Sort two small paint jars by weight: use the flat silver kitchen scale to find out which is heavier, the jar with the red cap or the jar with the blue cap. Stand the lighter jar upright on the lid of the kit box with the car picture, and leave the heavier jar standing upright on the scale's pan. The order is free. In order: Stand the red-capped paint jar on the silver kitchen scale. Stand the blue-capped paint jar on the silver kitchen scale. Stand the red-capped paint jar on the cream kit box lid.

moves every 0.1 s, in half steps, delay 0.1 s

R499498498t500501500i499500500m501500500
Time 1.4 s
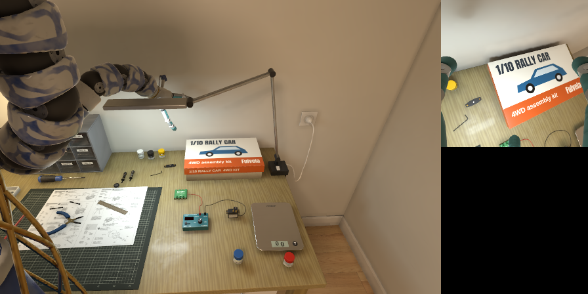C536 R454627490539576551576504435142t500418647i571541647m429541647e384590405

R505482504504502498500t500512500i490494500m510494500
R516462512506502494500
R528432521514504488500t500511499i491495499m509495499
R543406529519502481500t500507499i491495499m509495499
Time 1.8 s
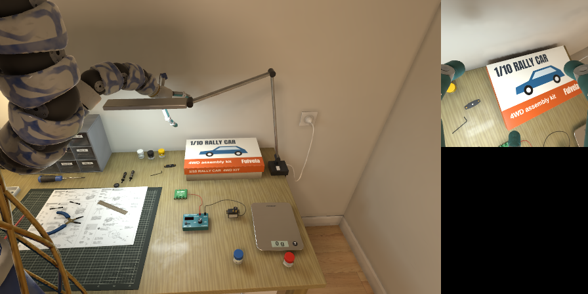C536 R456623492542574553575504434124t500430647i561535647m439535647e384589407

R557388533527500474500t500506500i490495500m510495500
R567380534531496469500t500505500i490494500m510494500
R573382529534492466500t500506500i489494500m511494500
R574388523534488463500t500507500i490494500m510494500
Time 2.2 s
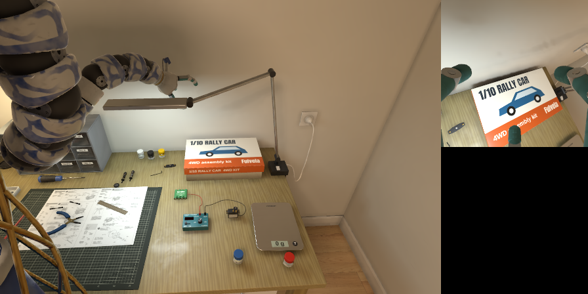C536 R466604498551559563577503436102t500437647i549529647m451529647e388589409

R574394519534484461500t500508500i490494500m510494500
R574400514534482461500t500508500i490494500m510494500
R577404508534480461500t500508500i490494500m510494500
R579410503534478461500t500509500i490494500m510494500e617566468
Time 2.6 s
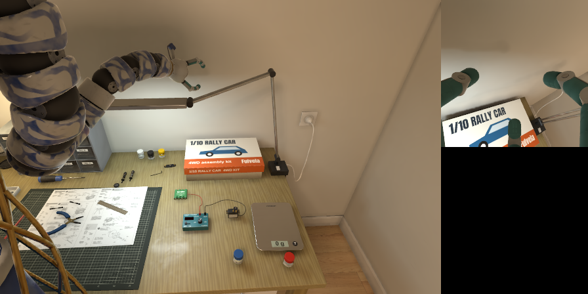C536 R478588502554536576582498443077t500447646i538522647m462522647e398594407

R580414497532478462500t500509500i496497500m504497500e635570463
R578422492527478465500t500512500i496497500m504497500e646566459
R573430488523478467500t500512500i496498500m504498500e653556455
R573434483518476470500t500501500i498499500m502499500e658544451
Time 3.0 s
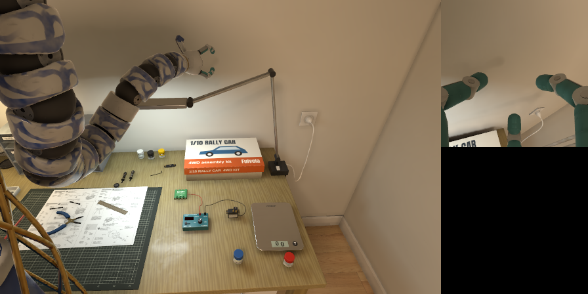C536 R491574502549513586587490452059t500460647i532518647m468518647e420604402

R573440479515476474500t500503499i492496498m508496498e664532445
R574444473512476475500t500504500i499500500m501500500
R576450463507478480500t500505499i496498499m504498499
R576454456503478485500t500507499i494496498m506496498
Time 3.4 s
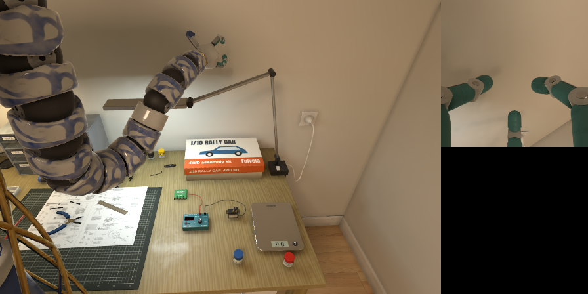C536 R503564499539501592590480462050t500464646i528516646m472516646e445608394

R578460451498478488500t500501500i499500500m500499500
R578466442491480491500t500501501i503502501m497502501e654466423
R577474433484482495500t500499501e650454416
R578480421479484500500e654440398
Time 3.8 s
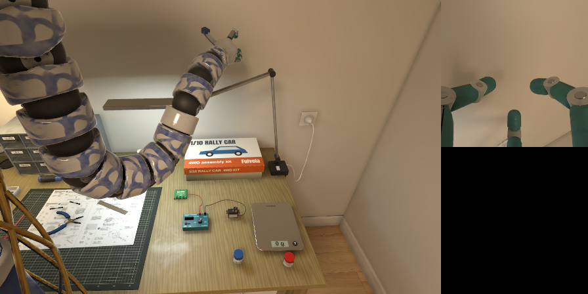C536 R515559491529502596593474473049t500466646i528516646m472516646e469604383

R580492409472486504500e659420377
R580508397466488509500e649408364
R578524384460492515500e620416378
R574538380459496518500e588434402
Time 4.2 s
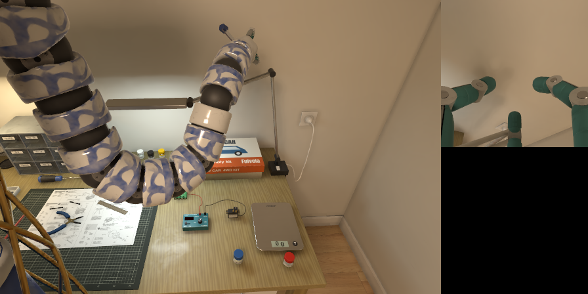C536 R529559476522518596595473483051t500466646i529517646m471517646e492591364

R564558379458502518500
R555568383460506519500
R547580390465512519500
R540590394469516519500
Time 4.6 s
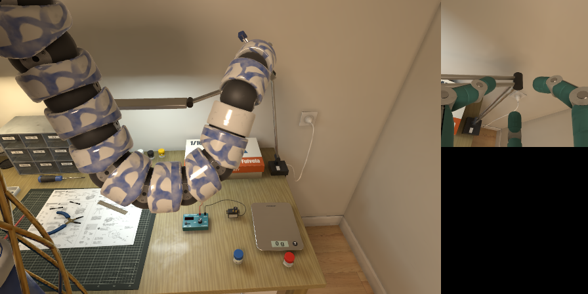C536 R539570457521540589597480486051t500466646i529517646m471517646e499586352

R534600399473520517500e481510435
R529606402476522515500e469514435
R525610404478524514500e461518437
R522614406480526513500e452522442
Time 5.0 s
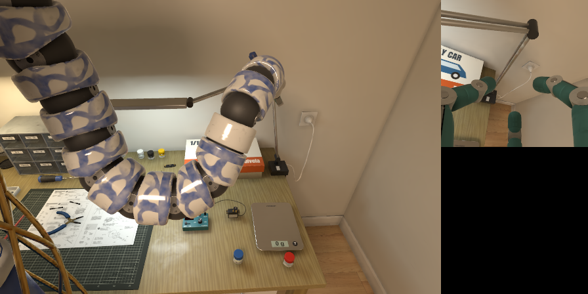C536 R544587441526554580596487477051t500466646i529517646m471517646e494589341

R519616410482528512500e448526446
R515620410482530512500e445526450
R514620413483530511500e443526454
R514618413483530511500e446524459
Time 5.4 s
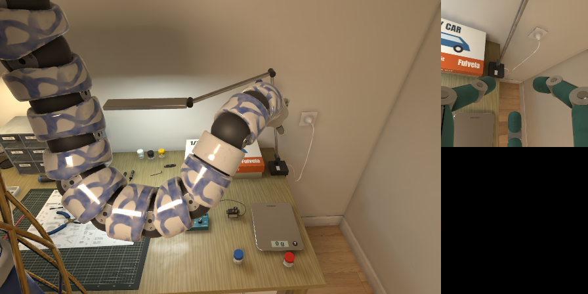C536 R548607426534563570593491464051t500466646i529517646m471517646e485593333

R513618411483530511500e448522462
R510618410482530510500e451522465
R511616407481530511500e456520469
R511616407481530511500e463520474
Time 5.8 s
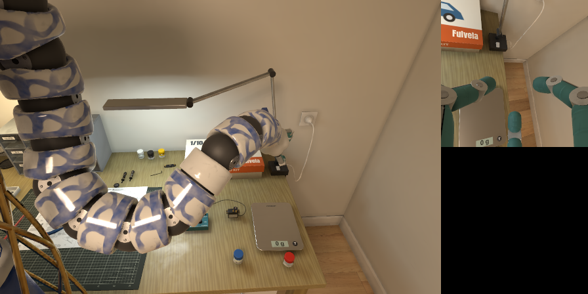C536 R550626412540571558586492450051t500466646i529517646m471517646e477597327

R511616407481530511500e468520479
R511616407478530510500e473520483
R511612407478530510500e480520488
R511612407476528511500
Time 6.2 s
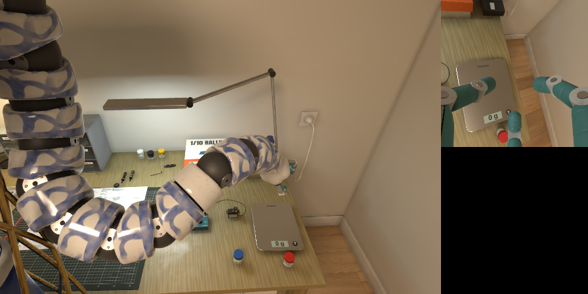C536 R553645397544579543577491437051t500466646i529517646m471517646e472600323

R510614406476528511500e486534508
R511618407474530512500
R508620411474530512500
R508620418474530512500
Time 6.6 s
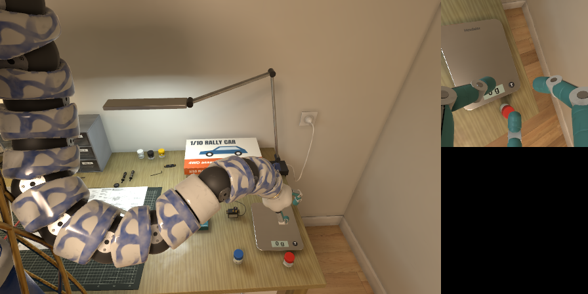C536 R555664382544586526568487427051t500466646i529517646m471517646e470605324

R506620424476528511500
R508610434480526509500
R504598445482522510500
R502576462488518507500
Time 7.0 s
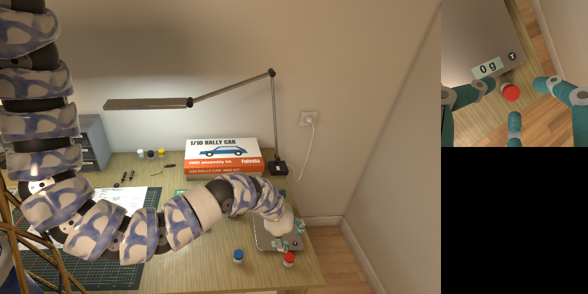C536 R557682370542590509557482420051t500466646i529517646m471517646e470612328

R499548478491512505500
hold
R499504498497502499500
hold
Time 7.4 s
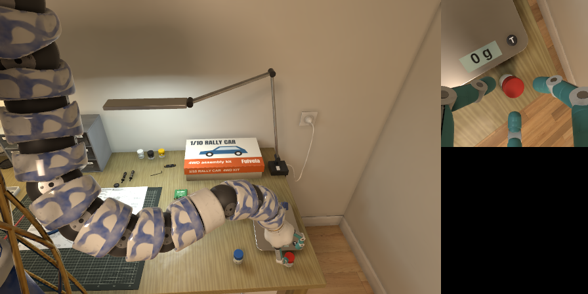C536 R557688367540592504554480418051t500466646i529517646m471517646e471614331

R498498501
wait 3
R498496501
hold
hold
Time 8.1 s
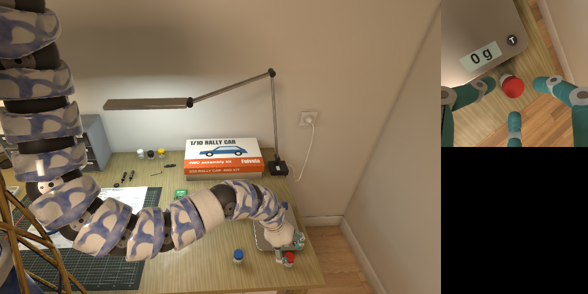C536 R557688367540591504554479418051t500466646i529517646m471517646e471614331

hold
R501518497
R504536495500502500500
R508556493
R510562493
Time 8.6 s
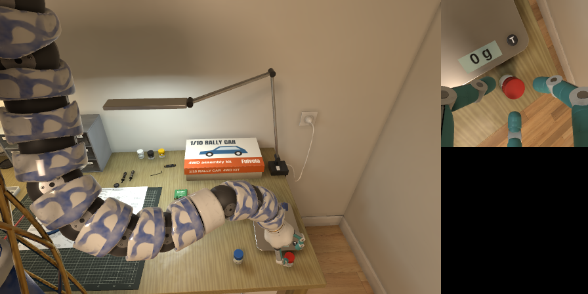C536 R557691366541591504553480418051t500466646i529517646m471517646e472616332

R509560491500502500500t500504499i495497499m504497499
R508546493t500502500i498499500m502499500
R504528495t500503499i496498499m504497499
R502514499t500499500i501500500m499500500
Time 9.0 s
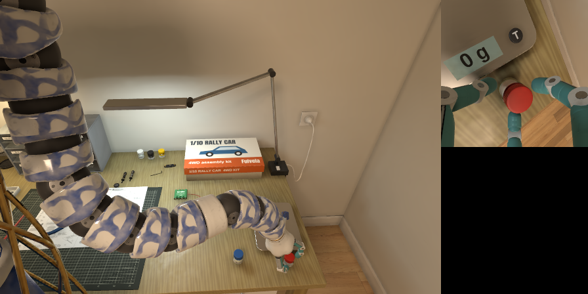C536 R559701365540591503553480417046t500468646i526516646m473516646e473619334

R500502500500500500500t500500501
Rt500504501i496498501m504498501
Rt500511501i491495501m509495501
Rt500512500
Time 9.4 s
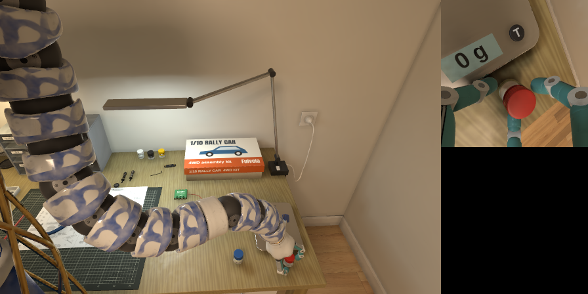C536 R559702365540591503553480417043t500470647i525515647m474515647e473619334

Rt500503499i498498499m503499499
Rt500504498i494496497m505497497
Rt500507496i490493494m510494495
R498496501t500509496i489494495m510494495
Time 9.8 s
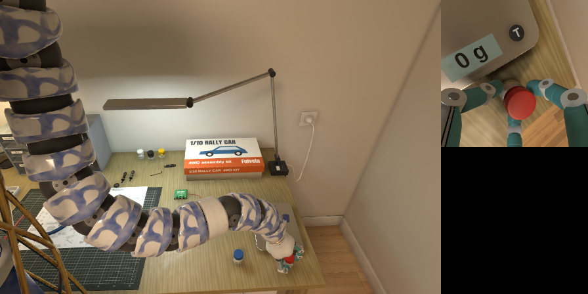C536 R559702365540591503553480417032t500476647i521512646m480512646e473619334

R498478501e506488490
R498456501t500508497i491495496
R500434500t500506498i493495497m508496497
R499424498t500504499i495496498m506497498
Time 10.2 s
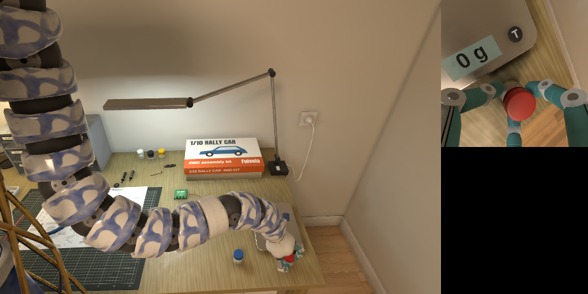C536 R559698365540591503553480417030t500477646i519512646m480511646e473617332

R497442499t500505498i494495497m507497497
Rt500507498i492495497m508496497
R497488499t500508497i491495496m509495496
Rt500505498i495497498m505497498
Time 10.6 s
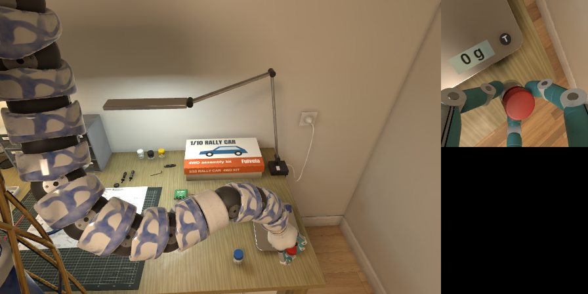C536 R559689365540591503553480417029t500477646i520511646m480511646e473614330

hold
hold
R495492528500494500500m506497498
R489488559500488500500
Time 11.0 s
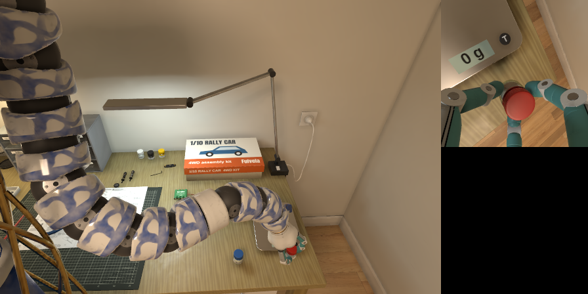C536 R559689366540592503553480418030t500477646i520512646m480511646e473614331

R484482595500480500500
R479478621501476502500
R476476636499474503500
R476476643499472503500
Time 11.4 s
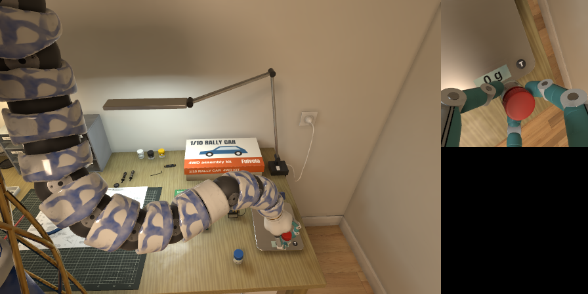C536 R557686382539592508562480424030t500477646i520512646m480511646e475614338

R474480644499472503500e524498573
R477488642500470500500e525500575
R478506635501472502500e523506576
R479526621501474502500e518514575
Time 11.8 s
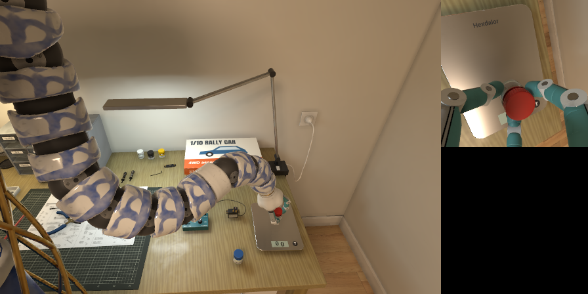C536 R553685405537592513573480435030t500477646i520512646m480511646e478615350

R484548591501480502500e511520562
R488562557500484500500t500506498i493495497m508496497
R491562525t500507497i492494496m509495496
R494548510t500506498i494496497m507496497
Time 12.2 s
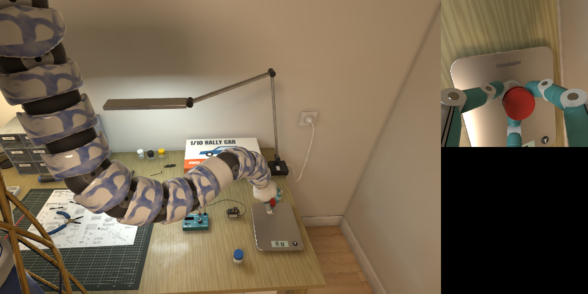C536 R551693417534592517580481443029t500477646i520511646m480511646e479618359

R496530502t500502499i498499499m502499499
R497514499t500499500i501501500m499501500
Rt500497500i503502500m497502500
Rt500495500i504503500m495503500
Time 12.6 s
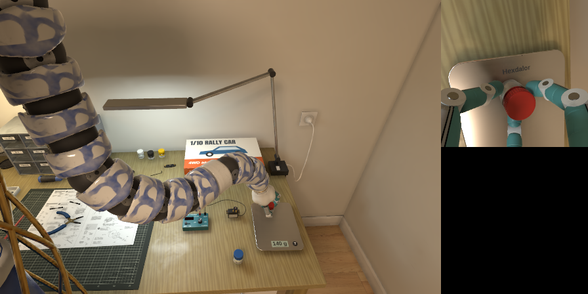C536 R551697417535592517580481443033t500476646i521513646m479512646e479619360

Rt500490500i509505500m491505500
Ri507504500
Ri505502501
hold
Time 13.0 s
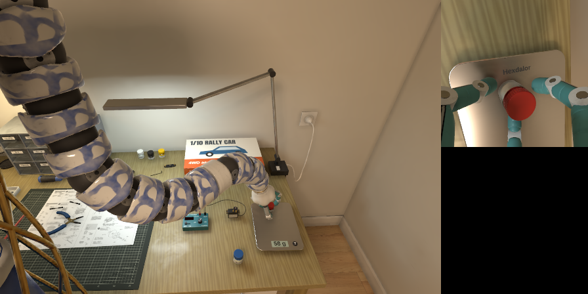C536 R551697417535592517580481443051t500466646i529517646m471517646e479619360

hold
hold
Rm500500501
hold
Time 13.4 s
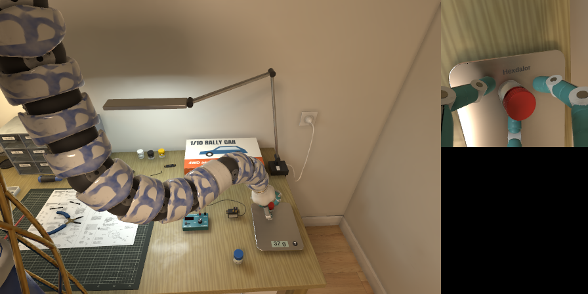C536 R551697417535592517580481443052t500466646i529517647m470517646e479619360

hold
hold
Re492508511
Re485512518
Re480516522
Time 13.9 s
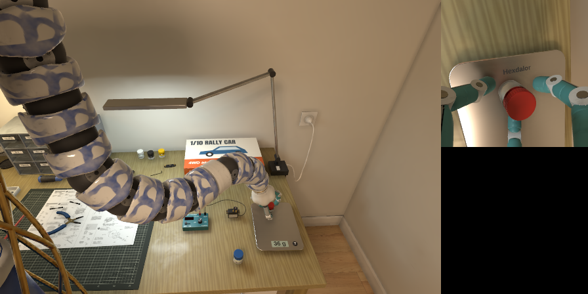C536 R551697417534592517580481443052t500466646i529517647m470517647e478620361

Re479516525
Re480516527
Re480514527
R500496500e482512526
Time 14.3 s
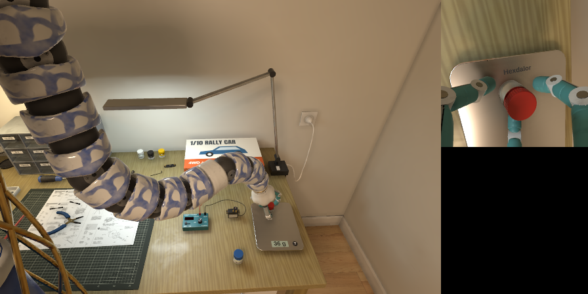C536 R551697417534592517580481443052t500466646i529517647m470517647e474623364

R498478501e487502518
R498454496e492492507
R488428486500504500500e490484490
R477412467500508500500
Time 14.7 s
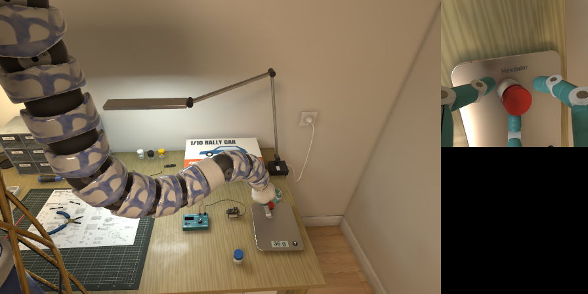C536 R550692417535592517580481443052t500466646i529517647m470517647e472622366

R457426442500512500500
R438456415500516500500
R422484399500520500500
R418494392500520500500
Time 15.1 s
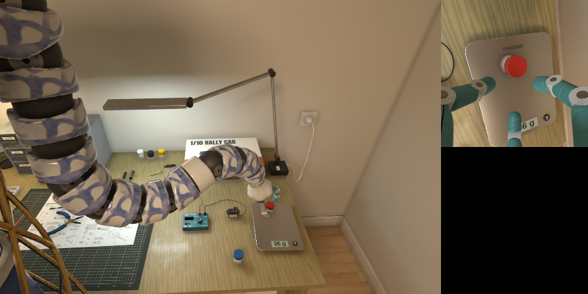C536 R543682406536592515575480437052t500466646i529517647m470517647e463621357

R413504386500522500500
R414502388500522500500
R413506386500522500500
R414506388501520502500
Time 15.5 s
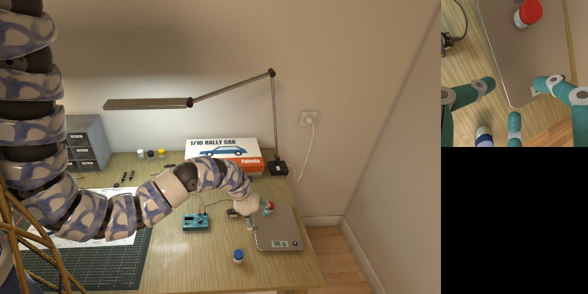C536 R530683388538592510567480428052t500466646i529517647m470517647e446622346

R418506395500520500500e402492442
R423510401498518501500
R437516418498514501500
R452522437498510501500
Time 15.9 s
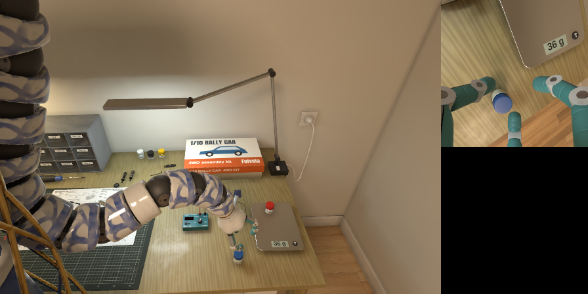C536 R518684372538592507560481422052t500466646i529517647m470517647e431620337

R471516463500506500500
R483510482
hold
hold
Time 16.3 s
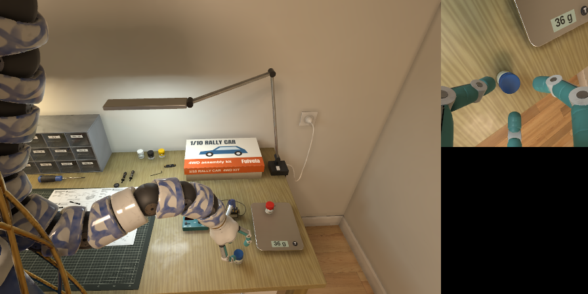C536 R514686367538592506558481421052t500466646i529517647m470517647e426620336

R497500499
hold
R500508500
R503528501
R505548502
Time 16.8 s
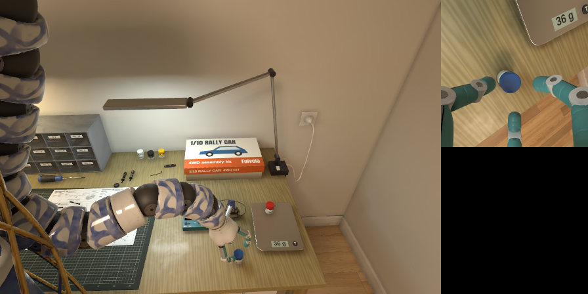C536 R514688367538592506558481421052t500466646i529517647m470517647e427621336

R508566502
R510570501t500501500i497499499m503498499
R510560501t500504499i493496498m507496498
R507544501t500501500i498499499m502499499
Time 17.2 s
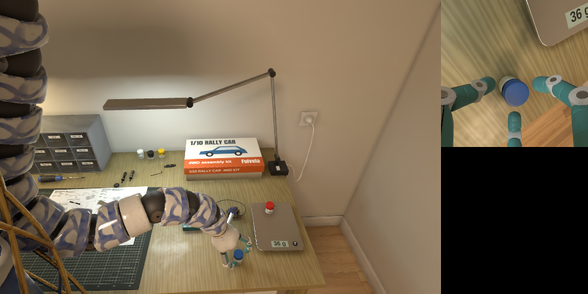C536 R516698368538592506558481421048t500467646i527516646m473516646e428625337

Rt500504500i495497499m505497499
Rt500500501i500500501m500500501
Rt500503499i496498499m505497499
Rt500507500i495497501m505497501
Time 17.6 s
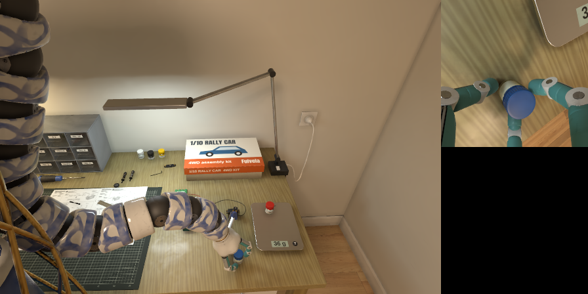C536 R517702367538592506558481421042t500469646i524514646m476514646e429626337

Rt500511501i492495501m509495501
Rt500510501i493496501m504498501
Rt500499500i499500500m500499500
Rt500502498i496497497m504497497
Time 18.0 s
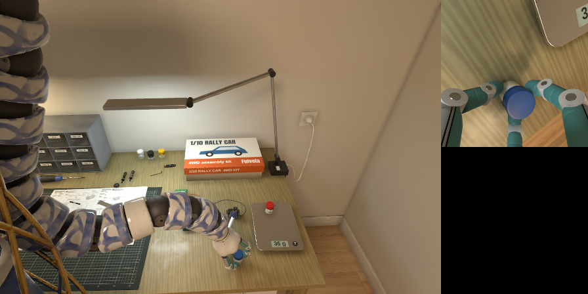C536 R517701367538592506558481421031t500476648i520512648m480512647e429626337

Rt500505496i492495495m509494495
Rt500509496i489493494m512493494
Ri490494495m511494495
R498490501
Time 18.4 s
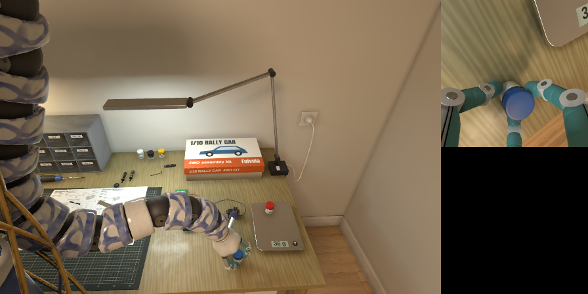C536 R517702367538592506558481421029t500476646i519511646m481511646e429626337

R498470501i491495496
R498448501e499480489
R500428500e500474488
R499430498e501476490
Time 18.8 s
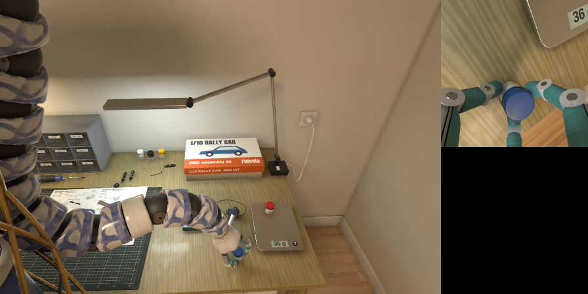C536 R517695368539592506558481421029t500476646i519511646m481511646e429623336

R497452499e502484495
hold
R498492501
hold
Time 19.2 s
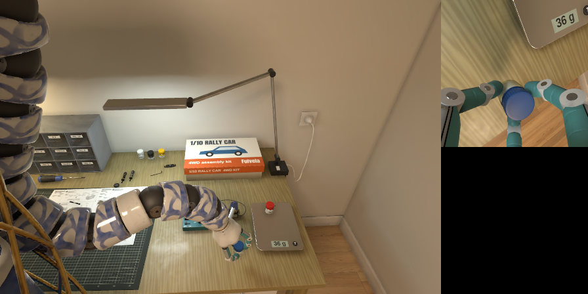C536 R517689368538592506558481421029t500476646i519511646m481511646e429621336

hold
R520494516500498500500
R544488535500494500500
R575480557500490500500
R593478575500488500500
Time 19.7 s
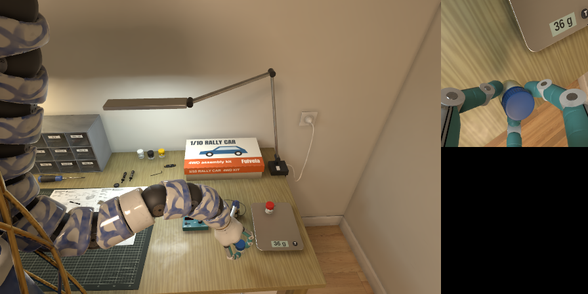C536 R521688371538592506559481422029t500476646i519511646m481511646e435622338

R602476583500488500500
R611474590499486498500
R612478589499486498500e627492558
R611486587500486500500
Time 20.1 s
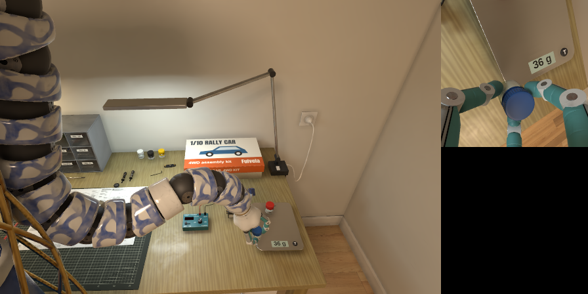C536 R537685383538592509564480426029t500476646i519511646m481511646e454622347

R604506582500486500500
R593524575500488500500
R564548554500490500500
R542558536
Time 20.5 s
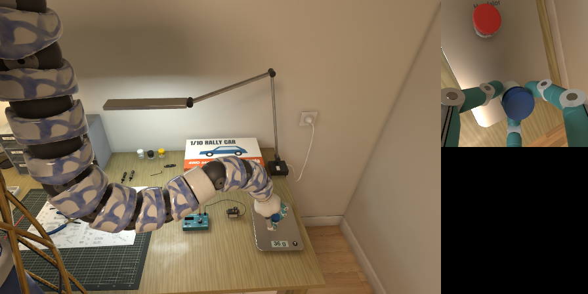C536 R554687396537592511570480431029t500476646i519511646m481511646e471621357

R516560516500496500500
R505550504t500506498i494495497m508496497
R501528502t500502499i498498499m503499499
R497514499t500499500i501501500m499501500
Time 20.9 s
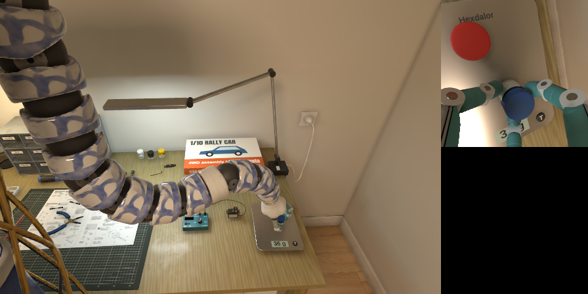C536 R558696400536592512571480433030t500476646i519511646m481511646e474623360

Rt500497500i502502500m497502500
Rt500495500i504503500m496502500
Rt500490500i509505500m491505500
R499498498t500493500
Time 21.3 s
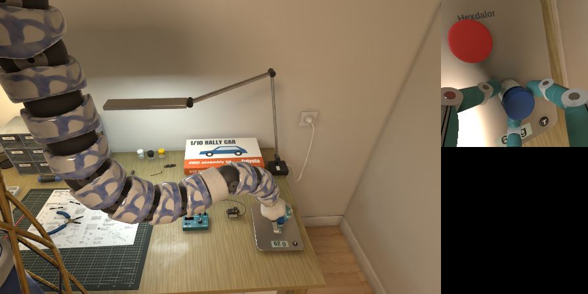C536 R558697400536592512571480433037t500472646i522513646m477513646e474624360

hold
R499494498
R500472500
R496446502502498499500
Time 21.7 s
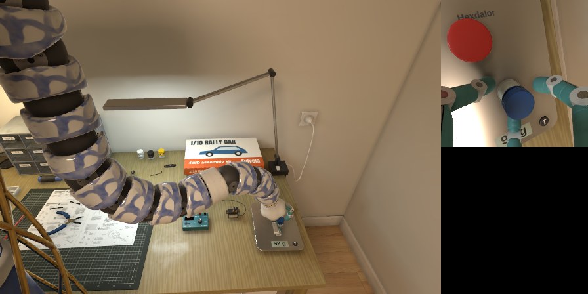C536 R558697400536592512571480433052t500466646i529517646m470517646e474623360

R491420512501494497500
R481410524503490496500
R472430540503490496500
R465460549501490497500
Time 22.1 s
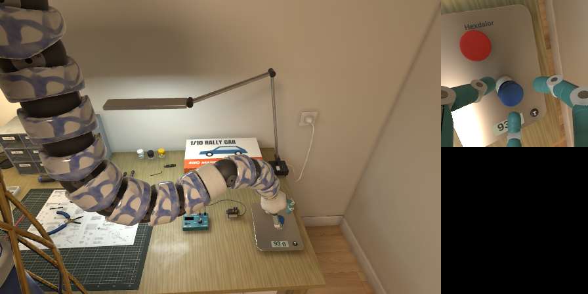C536 R556685402537592513573480435052t500466646i529517646m470517646e472620359

R471486539
hold
hold
R496498502
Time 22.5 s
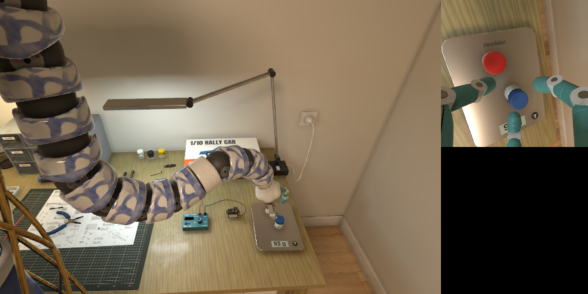C536 R552682408538591515575479437052t500466646i529517646m470517646e470620361

hold
hold
R496500518502498499500
R492506536502496499500
R489524551501492497500
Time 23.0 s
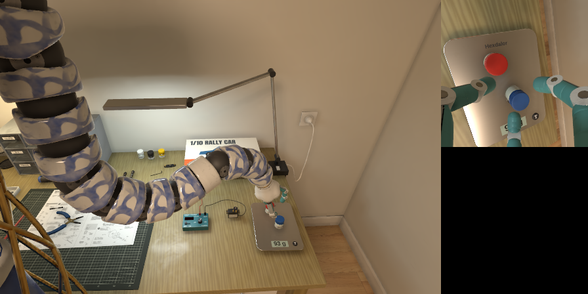C536 R552682409538591515575479438052t500466646i529517646m470517646e470620362

R488544554501490497500
R490560540501490497500
R492566523502492499500
R496558509t500503499i496498499m505498499
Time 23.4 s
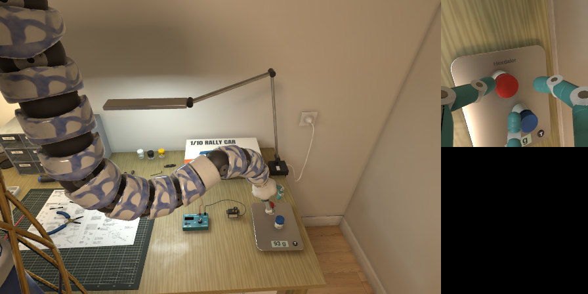C536 R551689417538591517578479441052t500466646i529517646m470517646e469623366

R496548502t500502500i498499500m502499500
R497528499502498499500t500502500i497498500m504498500
R500512500t500501501i500500501m500500501
Rt500502500i497498500m503498499
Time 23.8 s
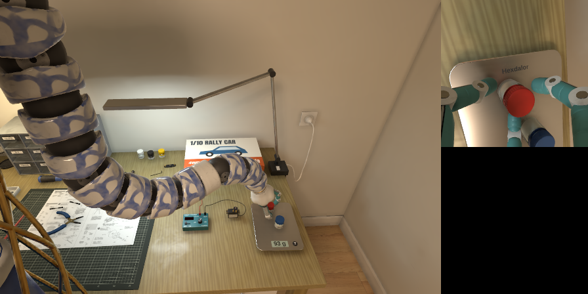C536 R551697417538591519579479443047t500468646i527516646m473516646e469625366

Rt500503500i497498500m503498500
Rt500511500i490494500m510494500
Ri491495501
Ri494497500m506497500
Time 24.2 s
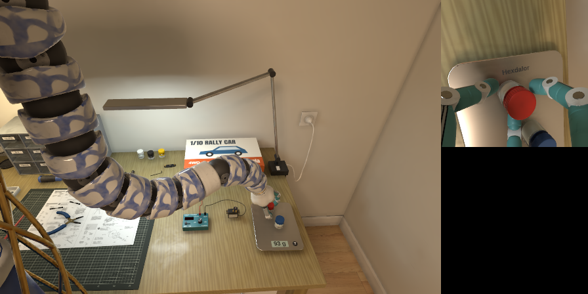C536 R551697417538591519579479443034t500475646i522513646m478512647e469625366

Rt500501499i497498498m503498498
Rt500504497i493496495m508495495
R498496501t500506496i490494494m510494494
R498478501t500504498i494497497m506497497
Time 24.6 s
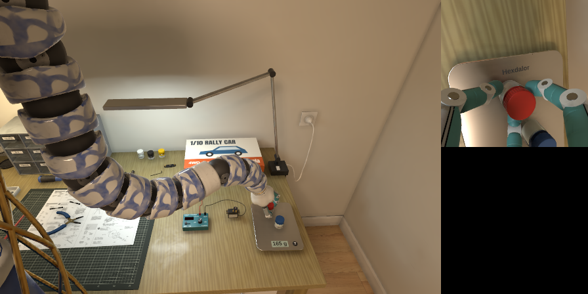C536 R551697417538591519579479443030t500476646i520511646m480511646e469625366

R497456499
R499432498i496498499
R500422500e508476489
R497440499
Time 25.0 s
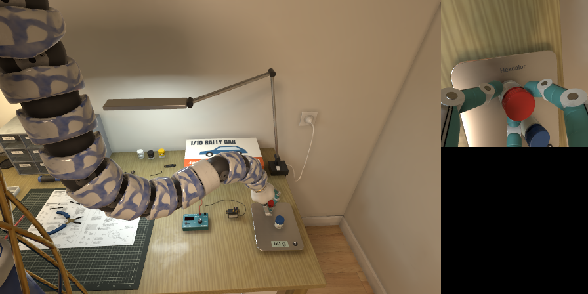C536 R551690417538590519579479443030t500476646i520511646m480511646e469623365

R497466499t500505498i493496497m507496497
Ri494497498m506496498
Rt500504499i495497498
Rm506497498
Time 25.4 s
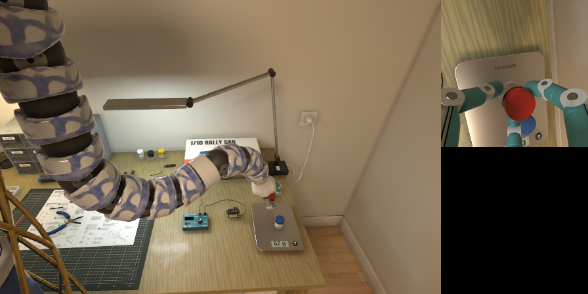C536 R551685417538590519579479443030t500476646i520511646m480511646e470621365

hold
hold
R494490526500490500500
R488480554500478500500
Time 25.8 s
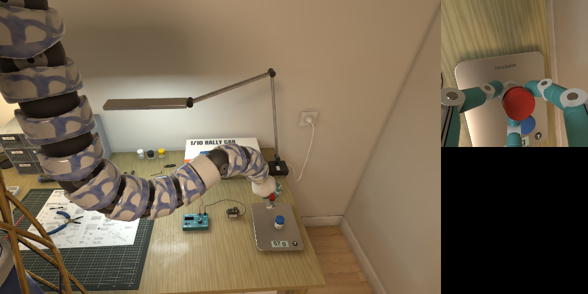C536 R551685417538591519579479443030t500476646i520511646m480511646e470621365

R483466589500466500500
R480460609500458500500
R477456622500452500500
R479454628500450500500
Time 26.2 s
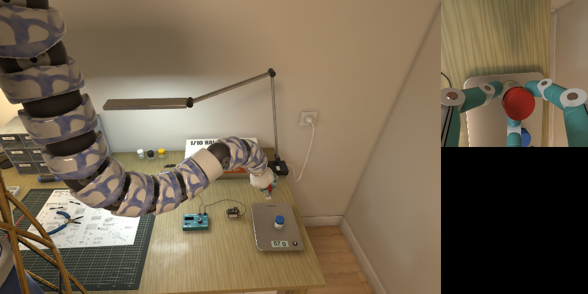C536 R548680431534591525588479458030t500476646i520511646m480511646e474619371

R478456631500448500500
R476460632500448500500
R474468632500448500500
R475474634500450500500t500505498i494497498m506496497
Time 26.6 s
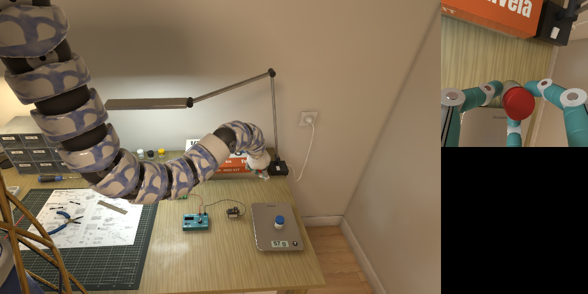C536 R544674452526591533596479484030t500476646i520511646m480511646e481614382

R476488632500452500500t500506497i493496497m508495496
R476502623501454502500t500507497i492496496m509494496
R481518604502462499500
R482538576500472500500
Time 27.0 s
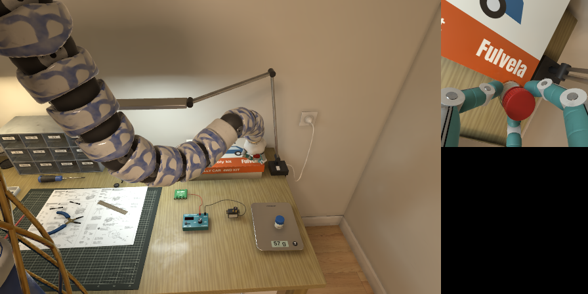C536 R541673473516591539597479510029t500476646i519511645m480511646e487611397

R489540547502484499500i493496497m509495496
R494538522t500505498i495497498m507496497
R496524505t500502499i498499499m502499499
Rt500499500i501501500m499501500
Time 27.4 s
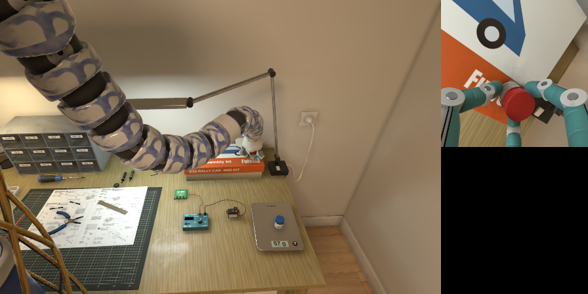C536 R539679481512591540596479519030t500476646i519511645m480511646e487611402

R498504496t500497500i503502500m497502500
Rt500495500i504502500m496502500
Rt500491500i509505500m492505500
Rt500493501i508504501
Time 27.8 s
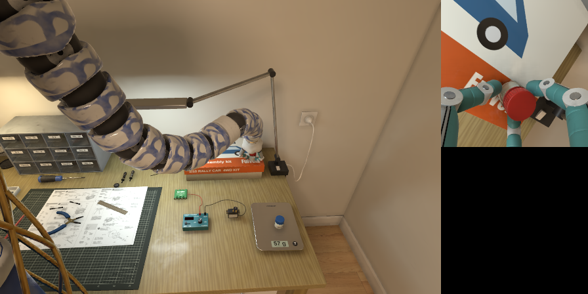C536 R539680481512591541596479519037t500472646i522513645m477513646e487612402

hold
Rm498502501
hold
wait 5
R498476496t500492500i507504500m493504500
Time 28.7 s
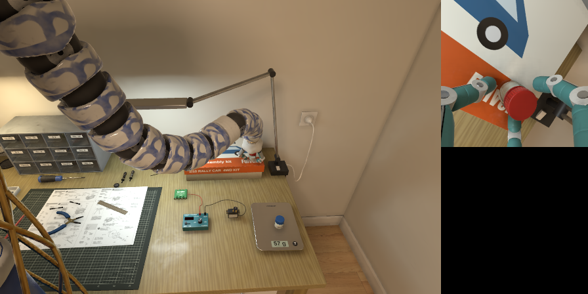C536 R539680481512591540596479519052t500466647i529517646m471517647e487612402

R498456492
R492436473
R484430450
R476438422
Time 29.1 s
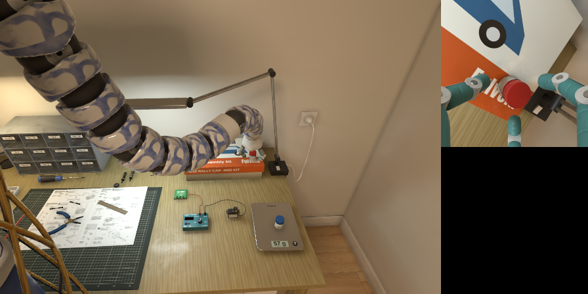C536 R538673478512591540596479519067t500459647i536520646m464521647e487610398

R471452402
R468468395e479506402
R468476399
R473482412
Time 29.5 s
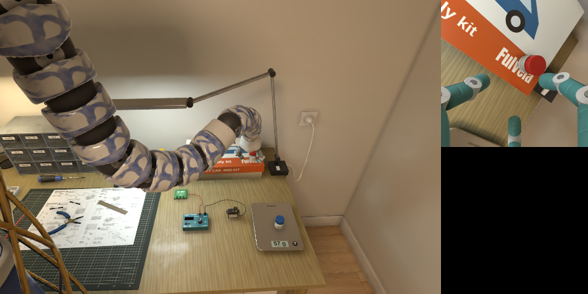C536 R534666463513590541596478519067t500458647i536520646m464521647e483611383

R477486428
R483492452
hold
hold
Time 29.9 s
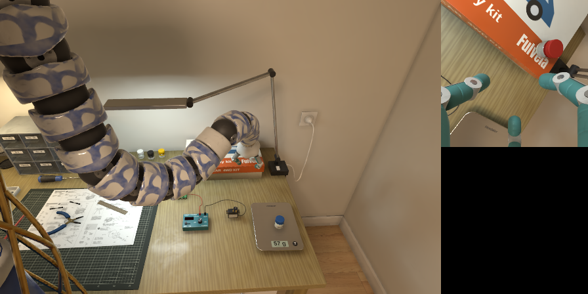C536 R531665453512591541596479519067t500458647i536520646m464521647e480612375

hold
hold
hold
hold
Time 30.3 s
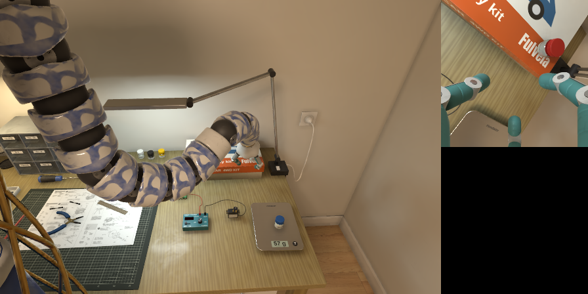C536 R531665453512591541596479519067t500458647i536520646m464521647e480612375

hold
hold
hold
hold
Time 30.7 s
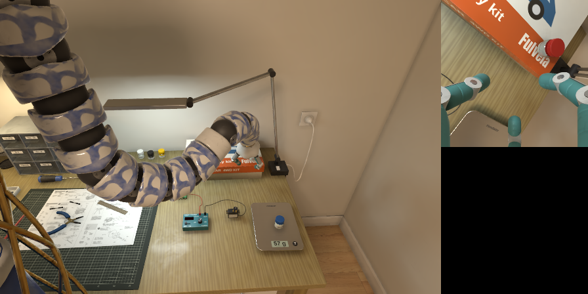C536 R531665453512591541596479519067t500458647i536520646m464521647e480612375

done
